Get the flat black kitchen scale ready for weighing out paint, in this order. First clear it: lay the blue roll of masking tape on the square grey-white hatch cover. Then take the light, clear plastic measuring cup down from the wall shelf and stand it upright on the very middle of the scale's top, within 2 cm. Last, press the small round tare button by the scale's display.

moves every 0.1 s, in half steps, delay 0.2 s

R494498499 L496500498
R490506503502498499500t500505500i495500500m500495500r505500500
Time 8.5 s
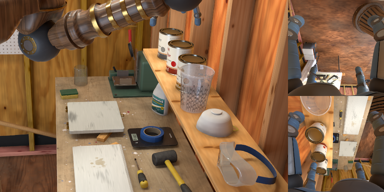C526 R525603625500600500415500552195t500390679i609500679m500609679r391500679e524560524 L343620743500600500585500448195t500610679i610500679m500390679r390500679e416577675

R482520509502492496500
R468540517502486493500t500504500i496500500m500496500r504500500
R456556525503482490500t500503500i496500500m500496500r504500500
R447568530502478489500t500503500
R442576533503474488500t500499500i499500500m500499500r501500500
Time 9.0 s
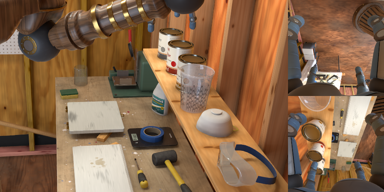C526 R521610628503600501411503546188t500396679i604500679m500604679r396500679e525561525 L343620743500600500585500448195t500610679i610500679m500390679r390500679e416577675

R439580536503474488500t500508502i486500503m500486503r514500503e522528543
R441580535503474488500t500501500i500500499m500500499r500500499e523530550
R441580535502474486500t500507501i491500501m500491501r509500501e522526559
R441580535500474487500t500497499i507500498m500507498r493500498
R440580533500474487500t500497499 L494500499
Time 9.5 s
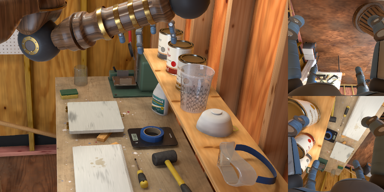C526 R507632638515599505404514523175t500401680i596500680m500596680r404500680e530567535 L343620743500600500585500448195t500610679i610500679m500390679r390500679e416577675

R440580533500474487500
R442580536499474486500
R443580538499474486500
R446582538499474486500
R453584538498472484500
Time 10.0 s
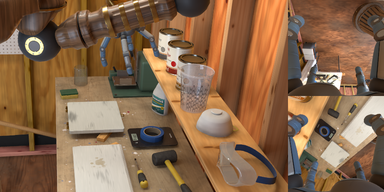C526 R492656649527596509404527498183t500399679i601500679m500601679r399500679e533571556 L343620743500600500585500448195t500610679i610500679m500390679r390500679e416577675

R460586540497472482500
R470588543496472481500
R479588546496472481500
R486588548493472480500
R497588550493470480500
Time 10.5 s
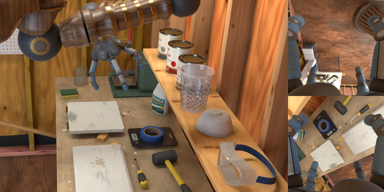C526 R482680661539591514413541472183t500399679i601500679m500601679r399500679e531580586 L343620743500600500585500448195t500610679i610500679m500390679r390500679e416577675

R507586550493470480500
R517584550492472479500
R527582550492474479500
R537580550492476479500
R546576551489476478500
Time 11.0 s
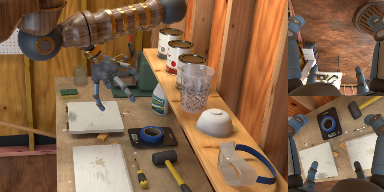C526 R484705675551584519434553446183t500399679i601500679m500601679r399500679e524593609 L343620743500600500585500448195t500610679i610500679m500390679r390500679e416577675

R553570550489476478500e476532541
R560568550490478480500e478532534
R566564548490480483500e477532532
R569560545488480481500e480534527
R567556542491482482500e484546519 Le498504504
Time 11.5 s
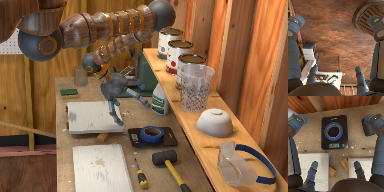C526 R498725690562575523459556428183t500399679i601500679m500601679r399500679e516604622 L343620744500600500585500448195t500610679i610500679m500390679r390500679e416577675

R562552539491484484500e495564504
R551538532492486486500e497556500
R537528520496490491500
R521512512498496494500
R508502504
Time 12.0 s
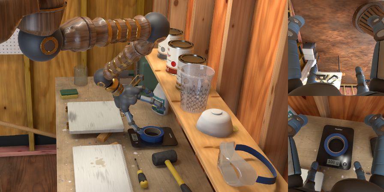C526 R514740701569568526479553418183t500399679i601500679m500601679r399500679e513616627 L343620744500600500585500448195t500610679i610500679m500390679r390500679e416577675

hold
hold
hold
L499498498
hold
R498496497
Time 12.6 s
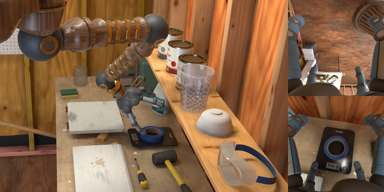C526 R516741702570567526481553417183t500399679i601500679m500601679r399500679e512618627 L343620743500600500585500448195t500610679i610500679m500390679r390500679e416577675

hold
hold
R499500498
R508510501
R518522504
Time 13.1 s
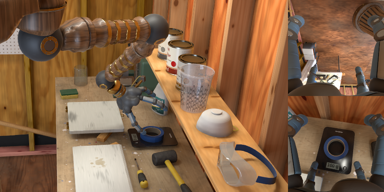C526 R516740702570567526481553417183t500399679i601500679m500601679r399500679e512617627 L343620744500600500585500448195t500610679i610500679m500390679r390500679e416577675

R530536507
R538546511
R544544515
R544538515e504556479
R538524511e508548477
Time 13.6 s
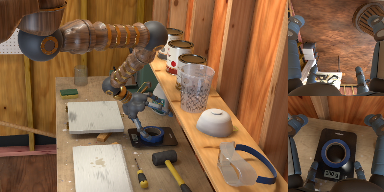C526 R524750704570567526481552417183t500399679i601500679m500601679r399500679e512624627 L343620744500600500585500448195t500610679i610500679m500390679r390500679e416577675

R529514506e502526489
R514504502
hold
hold
hold
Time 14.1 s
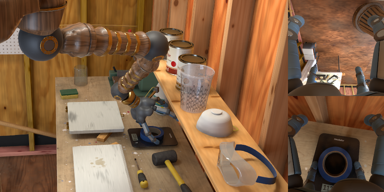C526 R532755707570567526481552417183t500399679i601500679m500601679r399500679e513632623 L343620743500600500585500448195t500610679i610500679m500390679r390500679e416576675

hold
hold
R497498500t500507500i494500500m500494500r506500500
R494500499t500513500i489500500m500489500r511500500
R493502498t500512500i488500500m500488500r512500500
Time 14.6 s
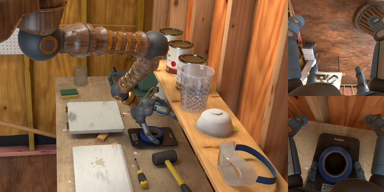C526 R532755707570567526481553417183t500399679i601500679m500601679r399500679e513632623 L343620744500600500585500448195t500610679i610500679m500390679r390500679e416577675

R492504496i489500500m500489500r511500500
R494504495t500503500i495500500m500495500r505500500
R495502496t500504500i496500500m499500500r499500500
Rt500496501i495500501m499494501r506501501
Rt500507501i478500500m499477500r524501500
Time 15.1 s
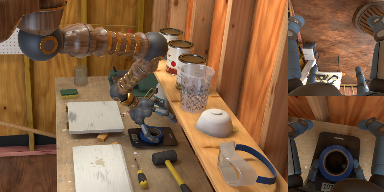C526 R531756706570567526481553417155t500413679i586500679m501588679r412499679e512633623 L343620744500600500585500448195t500610679i610500679m500390679r390500679e416577675

Rt500522500i460500496m499457496r543501496
Rt500531498i453500491m497448491r552503491
Rt500494499i519500500m495506500r493509500
Ri536500503m488515500r485517500
Rm485518500r483519500
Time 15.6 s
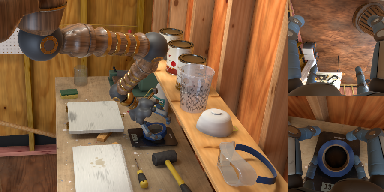C526 R531757706570567526481553417113t500437679i544500675m516570678r430484678e512633623 L343620744500600500585500448195t500610679i610500679m500390679r390500679e416577675

Rm490509499r492510499
Rm490503499
Rm492500500r500503500
R496486498m494497500r502502500
R494472499m497495500r504501500
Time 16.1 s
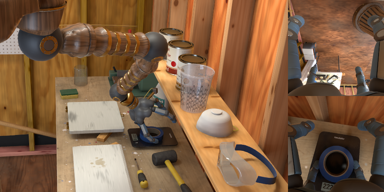C526 R531756706570567526481553417155t500416679i584500679m498591678r409503678e512633623 L343620743500600500585500448195t500610679i610500679m500390679r390500679e416576675

R492454496m498493501r506500501
R487444492m499492501r508500501
R484448492m500491501r509500501
R485458494m501491501r509501501
R490476497m500491501r510501501
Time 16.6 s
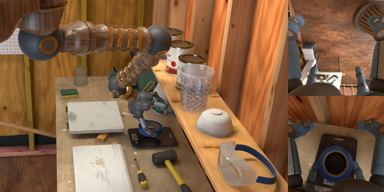C526 R529747706570567527481553417154t500416679i584500679m497590678r410501678e515626622 L343620744500600500585500448195t500610679i610500679m500390679r390500679e416577675

R496490498m499491501r510502501
Rm499491501
Rm498491501r509504500
Rm497491501r509504500
Rm496491501r509504500
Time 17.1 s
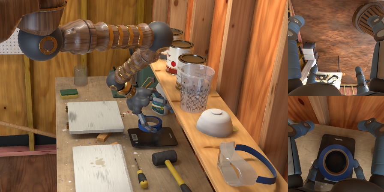C526 R527742705570567526481553417150t500416679i584500679m501586679r414499679e516622621 L343620744500600500585500448195t500610679i610500679m500390679r390500679e416577675

hold
R490498503m495490500r509505500
R474498509
R453496520m494490500r509506500
R430496530e461514544
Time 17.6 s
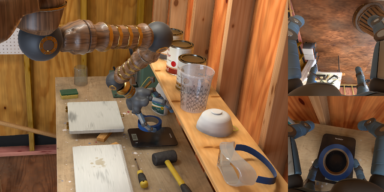C526 R526743706570567526481553417150t500416679i584500679m502585679r415498679e516623622 L343620743500600500585500448195t500610679i610500679m500390679r390500679e416577675

R413496538e451518552
R402494543m493490500r510507501e444520555
R400496543e438520557
R398496544m492489500r510508501
R401496545
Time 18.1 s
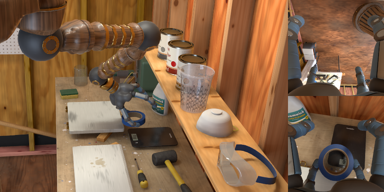C526 R505742716570567526481553417149t500416679i584500679m502585679r414498679e506626633 L343620744500600500585500448195t500610679i610500679m500390679r390500679e416577675

R402496543r511508500
R401500542m492489500r512508500
R401502542r513508500
R412510536
R433522528m491488500r513509500
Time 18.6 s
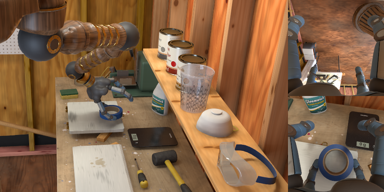C526 R477742728570567526481552417149t500416679i584500679m501585679r414499679e487632647 L343620744500600500585500448195t500610679i610500679m500390679r390500679e416577675

R458528517
R479526506r513509500
R494518499r514509500
R500510497
R500500497m490487500r514510500
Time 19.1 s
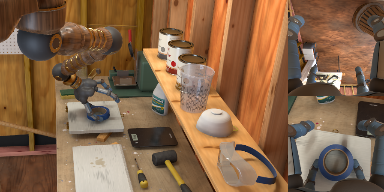C526 R464749734570566526481552417150t500416679i584500679m501586678r414499679e471639653 L342620744500600500585500448195t500610679i610500679m500390679r390500679e416577675

hold
Rm490486500r515510500
hold
Rt500495499i505500500m490491501r510511501
R503496498t500489500i511500500m490497502r503511502
R503494498t500485500i515500500m490505503r496511503
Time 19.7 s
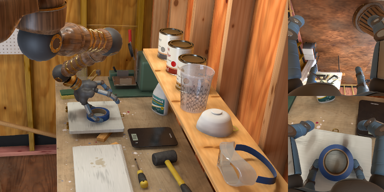C526 R464749734570567526481553417150t500416679i584500679m501586678r414499679e471640653 L342620744500600500585500448195t500610679i610500679m500390679r390500679e416577675

R504494499t500487501i517500500m491512503r488509503
R504496499t500487500i515500500m492517501r482507501
R506498498t500491500m494519498r480505498
R508502497t500493499i504500500m496520495r480504495
R506504498m497519493r481503493
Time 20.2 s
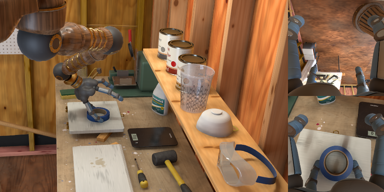C526 R465747735570567526481553417179t500397679i606500679m495595683r406506684e472639653 L342620743500600500585500448195t500610679i610500679m500390679r390500679e416577675

R505504496t500499500m498518493r482502493
Rm499517493r483501492
Rm500514493r486500492
Rm500512494r489499493
Rm501510494r491499495
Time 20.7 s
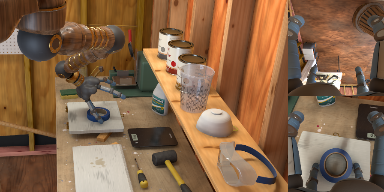C526 R467746736569567526480552417195t500390679i610500679m494610680r390506680e473638653 L343620744500600500585500448195t500610679i610500679m500390679r390500679e416577675

R498504494m502509495r494498496 L500496497
R498496494m502507496r496497498e491494502 L500486497e500492503
R499480496m502503498r498497499e491480502 L499472496e500478503
R500460497m502496501r504498502e496468501 L499460496e500466503
R499448496m502492504r508499504e500460500 L498450494e498462504
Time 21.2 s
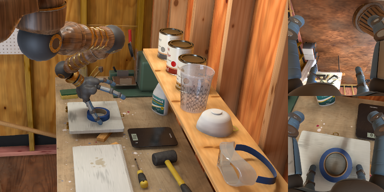C526 R466746735569567526481552417195t500390679i610500679m498619675r382503675e473637653 L343619744500600500585500448195t500610679i610500679m500390679r390500679e416576675

R499452496m501492504r508499504e498460501 L500452493e498464504
R500462497e496468501 L501462494e501470504
R500462497m500497501e496468501 L500462497e499468506
R500462497r501500500e496468501 L500462497e499466506
R500460497e497466500 L500460497e500464503
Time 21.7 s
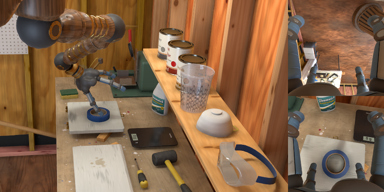C526 R466734735570567526481553417195t500390679i610500679m500611679r389500679e473626653 L342608743500600500585500448195t500610679i610500679m500390679r390500679e416565675

R500460497e496466501 L499460496e500466503
R500460497e496466501 L499460496e499468506
R499460496e496466501 L501460494e499468506
R500460497e496466501 L501460494e500466503
R500468497e494472499 L499466496e500468503
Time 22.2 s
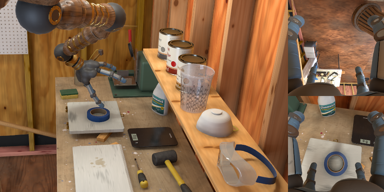C526 R466723735570567526481553417195t500390679i610500679m500610679r391500679e473615653 L342597744500600500585500448195t500610679i610500679m500390679r390500679e416554675

R500480497e492482499 L500480497e501478504
hold
hold
hold
hold
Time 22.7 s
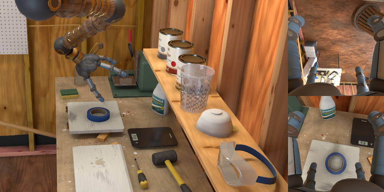C526 R466717735570567526481553417195t500390679i610500679m500610679r391500679e472608653 L342590744500600500585500448195t500610679i610500679m500390679r390500679e416546675

hold
R507488482502502499500t500505500i495500500m500495500r505500500
R515478466502504499500
R524466449500508497500t500504500i496500500m500496500r505500500
R533456435502510496500t500503500i496500500m500496500r504500500
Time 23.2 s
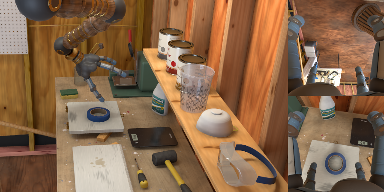C526 R467716734570566526481553417195t500392679i608500679m500608679r392500679e474607652 L343590744500600500585500448195t500610679i610500679m500390679r390500679e416547675

R539452423501512494500
R543448418501514494500t500503500
R542446416501514494500t500506501i489500502m500489502r512500502
R541444419500514493500t500500499i500500499m500500499r500500499
R540446417498514494500t500504501i492500501m500493501r507500501
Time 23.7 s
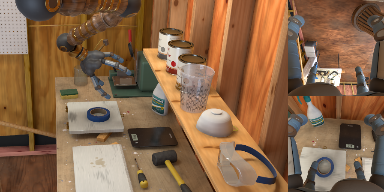C526 R476704716574563521475555420184t500398679i601500679m500601679r399500679e488599646 L343590744500600500585500448195t500610679i610500679m500390679r390500679e416547675

R540446417498514494500t500498499i505500499m500505499r494500499
R541446419500514493500
R541446419500516493500m500505499
R541446419500516493500e538464467
R540446417500514493500e524436479
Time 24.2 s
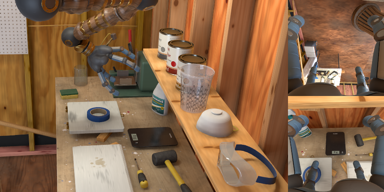C526 R488690694579560513469557424179t500400679i599500680m500599680r401500679e503589636 L343590744500600500585500448195t500610679i610500679m500390679r390500679e416547675

R540446417498514491500e522432479 L498498497e501506502
R540446420497516492500e517430480
R540446420498516494500e516430475
R540444417498514494500e524440462
R540446417498514494500e523446460
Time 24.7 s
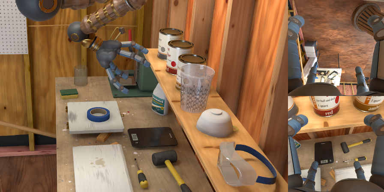C526 R500675671584555503463560429182t500399679i601500679m500601679r399500679e512573628 L343590744500600500585500448195t500610679i610500679m500390679r390500679e416547675

R541446419498516494500e508428471
R541444419498516494500e506428468
R539446418498514494500e515444454
R539446418498514494500
R540444420498514494500
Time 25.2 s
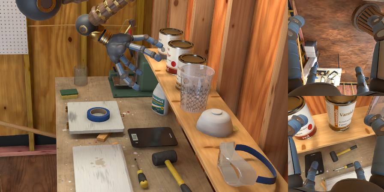C526 R512660649586550492458561433182t500399679i601500679m500601679r399500679e517553617 L343590743500600500585500448195t500610679i610500679m500390679r390500679e416546675

R540446420497514492500
R540446420498514491500e525468426
R540446420500514493500
R540448420498514494500
R535450426498512494500
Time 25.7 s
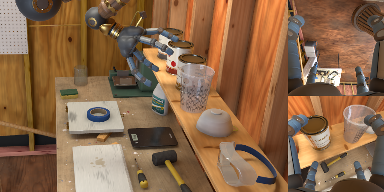C526 R523645626587545481454563438182t500399679i601500679m500601679r399500679e523540598 L343590744500600500585500448195t500610679i610500679m500390679r390500679e416547675

R529454436498512494500
R521464452496510495500
R513476468498506497500e506492465
R505488484e509508478
hold
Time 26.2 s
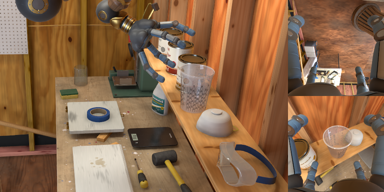C526 R533633607586542471450564442182t500399679i601500679m500601679r399500679e524527580 L343590743500600500585500448195t500610679i610500679m500390679r390500679e416547675

hold
hold
hold
hold
R493498498
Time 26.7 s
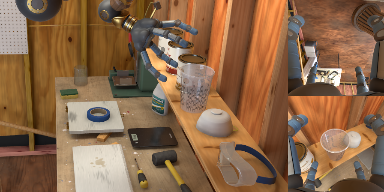C526 R534632605586541470450564443182t500399679i601500679m500601679r399500679e525527576 L343590744500600500585500448195t500610679i610500679m500390679r390500679e416547675

R492496499
hold
hold
hold
R511504494
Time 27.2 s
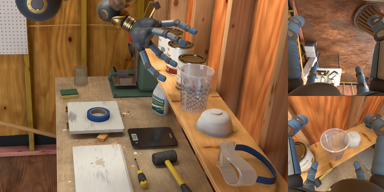C526 R534631605586541470450565443182t500399679i601500679m500601679r399500679e525527577 L343590743500600500585500448195t500610679i610500679m500390679r390500679e416547675

R527512490
R545518484e524530455
R559522478e527536440
R565520473e519526438
R564514475e518528434
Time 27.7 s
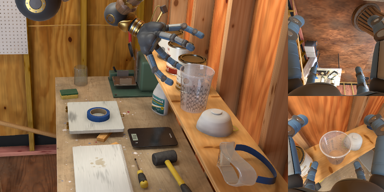C526 R542635603586541470449564443182t500399679i601500679m500601679r399500679e527530571 L343590744500600500585500448195t500610679i610500679m500390679r390500679e416547675

R547506480e512522446
R530502487
R512498496
hold
R494496499
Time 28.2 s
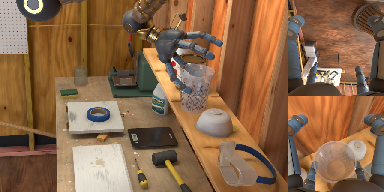C526 R556638598586541470449564443182t500399679i601500679m500601679r399500679e531535556 L343590743500600500585500448195t500610679i610500679m500390679r390500679e416547675

hold
hold
hold
R499498498
R499498498
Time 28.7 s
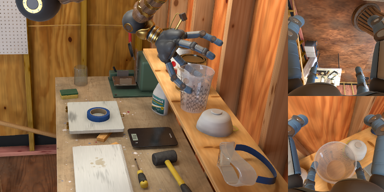C526 R556638598586541470450564443182t500399679i601500679m500601679r399500679e531534555 L343590743500600500585500448195t500610679i610500679m500390679r390500679e416547675

hold
hold
hold
hold
R496500498t500509500i495500500m500495500r505500500
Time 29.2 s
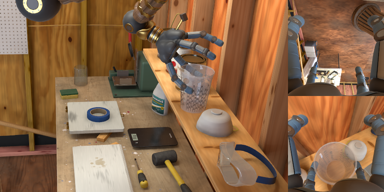C526 R556638598586541470450564443182t500399679i601500679m500601679r399500679e531534555 L343590744500600500585500448195t500610679i610500679m500390679r390500679e416547675

R494504499t500514500i490500500m500490500r511500500
R493504500t500513500i489500500m500489500r511500500
R493504500t500506500i489500500m500489500r511500500
R493504500t500502500i489500500m500489500r510500500
R494502499t500503500i496500500m500496500r504500500
R494500499t500505500i496500500m500501500r499500500
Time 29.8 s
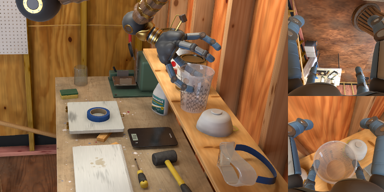C526 R556639598586541470450565443156t500413679i589500679m500589679r411500679e531536556 L343590743500600500585500448195t500610679i610500679m500390679r390500679e416547675

Rt500498500i495500500m499494500r506501500
Rt500508501i478500499m499476499r524501499
Rt500522500i461500495m499457495r543501495
Rt500530498i456500491m497450491r550503491
Rt500493499i519500501m495507500r494505500
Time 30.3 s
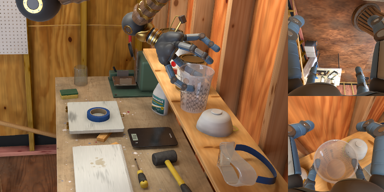C526 R556640598586541470450565443145t500417679i576500679m503582679r418497679e531537556 L343590743500600500585500448195t500610679i610500679m500390679r390500679e416547675

Rm488516501r484512501
Ri535500503m486519500r481514500
R496492498i513500499m491510499r489509499
R494484499m492505499r495508499
R493476500
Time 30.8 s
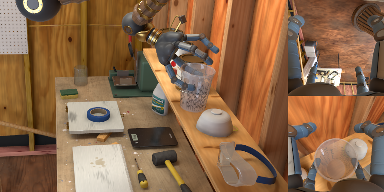C526 R556640598586541470450565443143t500420679i577500679m502583679r417498679e531537556 L343590743500600500585500448195t500610679i610500679m500390679r390500679e416547675

R488470501m497499500r502503500
R484472502m499496500r504501500
R482480503m500494501r506500501
R487488502m501493501r508499501
Rm501492501r508499501
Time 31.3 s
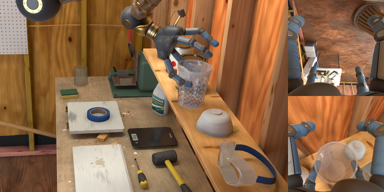C526 R554635598586541470450564443151t500419679i581500679m496589678r411504678e529532555 L343590743500600500585500448195t500610679i610500679m500390679r390500679e416547675

Rm500492501r508500501
Rm500491501r508500501
Rr508501501
Rm498492500r508502500
R493498500m498492500r508503500
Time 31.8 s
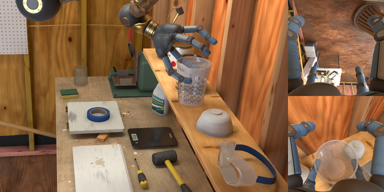C526 R553633599586541470450564443146t500419679i581500679m500584679r416500679e529531556 L343590743500600500585500448195t500610679i610500679m500390679r390500679e416547675

R492496503m497492500
hold
Rm496492500
Rm495492500
Rr507504500
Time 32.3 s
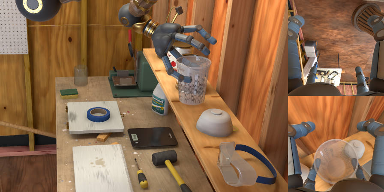C526 R552633599586541470450564443144t500419679i581500679m502582679r418499679e529531556 L343590743500600500585500448195t500610679i610500679m500390679r390500679e416547675

R488498504
R475498514m494493500r508505500
R457498530500498500500
R438496547500496500500
R425496557500496500500m494492500r508506500
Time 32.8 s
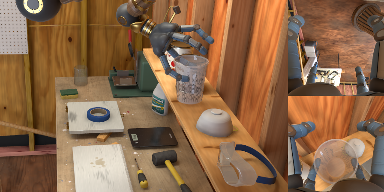C526 R549633601586541470450565443143t500419679i581500679m501582679r418499679e530532558 L343590743500600500585500448195t500610679i610500679m500390679r390500679e416547675

R419498561500496500500e499530591
R414498565500494500500e485516606
R414496565500494500500r508507500e469498616
R414496562500496503500m493492500e458492614
R414498562500496503500e451492612
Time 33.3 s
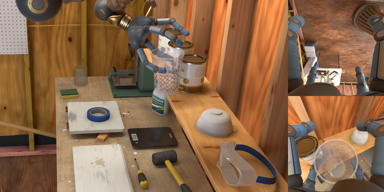C526 R529633618588541475453565440143t500419679i581500679m501582679r418499679e529538580 L343590744500600500585500448195t500610679i610500679m500390679r390500679e416547675

R417504565501496502500r509507500e449502608
R422516569501496502500m493491501r509507501e450516603
R433534568500494503500e449526596
R447552565500494503500e443526593
R462568559501494502500r510506500e451540582
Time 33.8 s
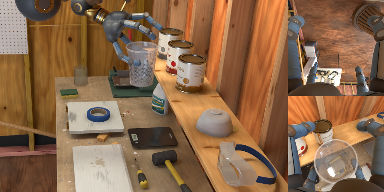C526 R507636637588542479455564438144t500419679i581500679m500582679r418500679e516538611 L343590743500600500585500448195t500610679i610500679m500390679r390500679e416547675

R476580555501494502500
R489588548501494502500m494490500r511506500
R494592545502492503500
R495592544502492503500m494489500
R497592542501494502500
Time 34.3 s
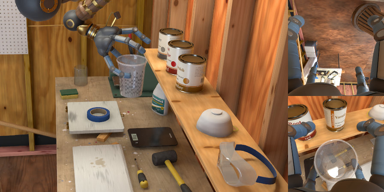C526 R500657654589542483458564436144t500419679i581500679m500582679r418500679e505552632 L343590744500600500585500448195t500610679i610500679m500390679r390500679e416547675

R495592544500494503500
R494592545502492503500r511507499
R496590545502492503500m493489499r512507499
R501590544502492503500m493488499
R508590547502492503500e484576509
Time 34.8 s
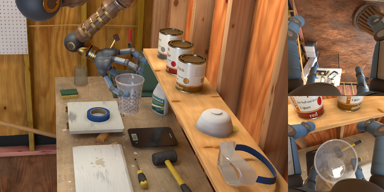C526 R498683667589543488460563434144t500419679i581500679m500582679r418500679e498573641 L343590744500600500585500448195t500610679i610500679m500390679r390500679e416547675

R514588549502492503500e485580504
R526582551
R537578552501496502500
R545574554501496502500m493488500e490568493
R555566554e508580471
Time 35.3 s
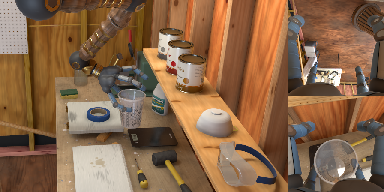C526 R503708681589544491462563432143t500419679i581500679m500582679r419500679e492594645 L343590744500600500585500448195t500610679i610500679m500390679r390500679e416546675

R564558552e507576470
R573554550r512507500e498572474
R566546545e490560483
R556538535e485548486
R542528529e485546486
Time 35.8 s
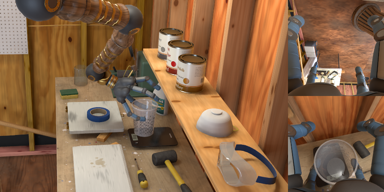C526 R519726696589545491462563432143t500419679i581500679m500582679r419500679e489614641 L343590744500600500585500448195t500610679i610500679m500390679r390500679e416547675

R529520518e489540486
R520514510
R516512505m493487500
R511510504
hold
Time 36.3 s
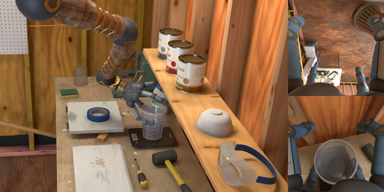C526 R528733703589545492463563432143t500419679i581500679m500581679r419500679e485625638 L343590744500600500585500448195t500610679i610500679m500390679r390500679e416547675

hold
Rr512508500
Rm492488500
hold
hold
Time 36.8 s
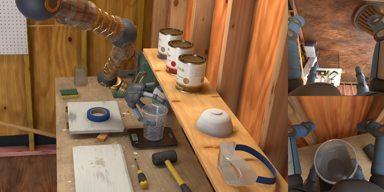C526 R529734704589545493463563432143t500419679i581500679m501581679r419499679e485626638 L343590744500600500585500448195t500610679i610500679m500390679r390500679e416547675

R502500499
hold
Rm491488500r512509500
hold
Rr511509500
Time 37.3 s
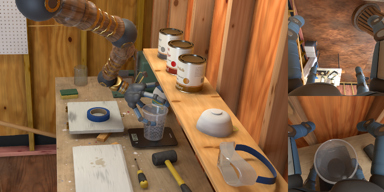C526 R529734704589545493463563432143t500419679i581500679m501581679r419499679e484627638 L343590744500600500585500448195t500610679i610500679m500390679r390500679e416547675

R500498497t500498500i502500500m491491501r508509501
Rt500492500i508500500m490498501r502509501
R502496496t500487500i513500500m490505502r494509502
R502496496t500484500i517500500m491514501r486509501
R502496496t500482500i518500500m493521500r479507500
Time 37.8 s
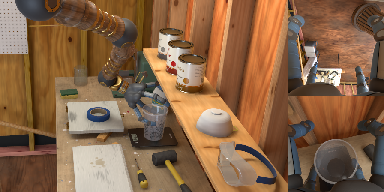C526 R530734704589545493463563432150t500413679i586500679m500583679r417501679e485626638 L343590744500600500585500448195t500610679i610500679m500390679r390500679e416547675

R500494497t500486500i515500500m496524498r476504498
R499492498i509500500m506515498r485495498
R480492500t500496500m508505499r495492499
R457494500503500500500t500499500m507499500r501493500
R436496498m503499500r501496500
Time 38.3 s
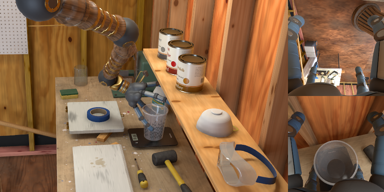C526 R530733704589545493463563432195t500391679i610500679m495611679r389506679e486625638 L343590744500600500585500448195t500610679i610500679m500390679r390500679e416547675

R426498495504502499500
R440504490510506500500
R464510485514510499500
R483514480522514499500
R493516478529516498500
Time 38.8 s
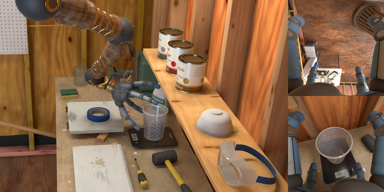C526 R514733703589546494461567437195t500390679i610500679m500610679r390500679e482626640 L342590744500600500585500448195t500610679i610500679m500390679r390500679e416547675

R505522476530514500500
R509530476524512499500
R514534482513508500500
R517530490
R511518494
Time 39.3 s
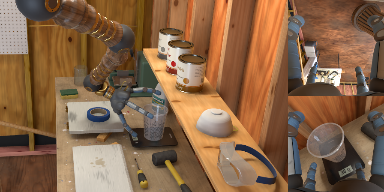C526 R514740697588547493455580460195t500390679i610500679m500610679r390500679e483631636 L343590744500600500585500448195t500610679i610500679m500390679r390500679e416547675

hold
hold
hold
R498506497
R499516498
R499518498
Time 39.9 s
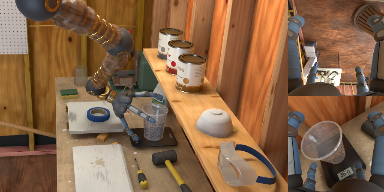C526 R516744697588547493454580461195t500391679i610500679m500610679r390500679e481634635 L343590744500600500585500448195t500610679i610500679m500390679r390500679e416547675

R498514497
R498508497
R499504498m499503499
R500492497m499505498
R500476497m498506498
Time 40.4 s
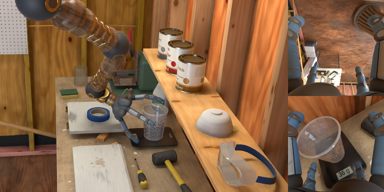C526 R516748697588547493454579460195t500391679i610500679m501606680r390500679e478637635 L343590744500600500585500448195t500610679i610500679m500390679r390500679e416547675

R492462499m498506498
R477454500502500499500m500501500
R452450499m500499500
R430444503
R416448505
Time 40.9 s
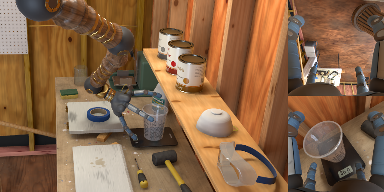C526 R514741697588547493454580461195t500391679i610500679m499612678r390500679e483632636 L343590744500600500585500448195t500610679i610500679m500390679r390500679e416547675

R416454505
R434466502
R454476502
R477488500
hold
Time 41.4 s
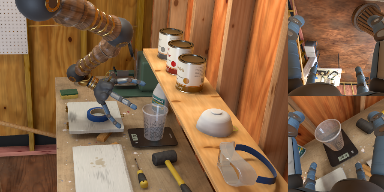C526 R494728699588547494454580461195t500391679i610500679m500610679r390500679e481626641 L342590744500600500585500448195t500610679i610500679m500390679r390500679e416547675

hold
hold
hold
hold
hold
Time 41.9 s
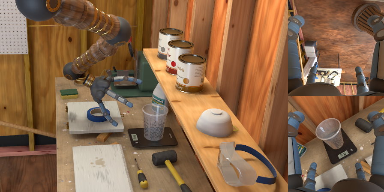C526 R491727699588547493454580461195t500391679i610500679m500610679r390500679e479626642 L343590744500600500585500448195t500610679i610500679m500390679r390500679e416547675

hold
hold
hold
hold
hold
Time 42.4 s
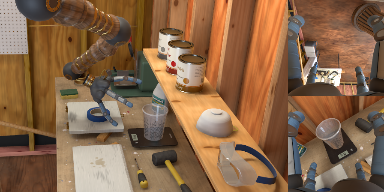C526 R491727699588547493454580461195t500391679i610500679m500610679r390500679e479626642 L343590744500600500585500448195t500610679i610500679m500390679r390500679e416547675

hold
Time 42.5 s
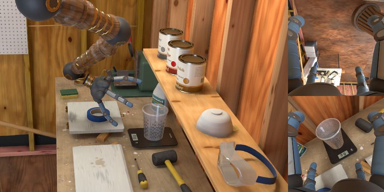C526 R491727699588547493454580461195t500391679i610500679m500610679r390500679e479626642 L343590744500600500585500448195t500610679i610500679m500390679r390500679e416547675

hold
hold
hold
hold
hold
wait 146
done
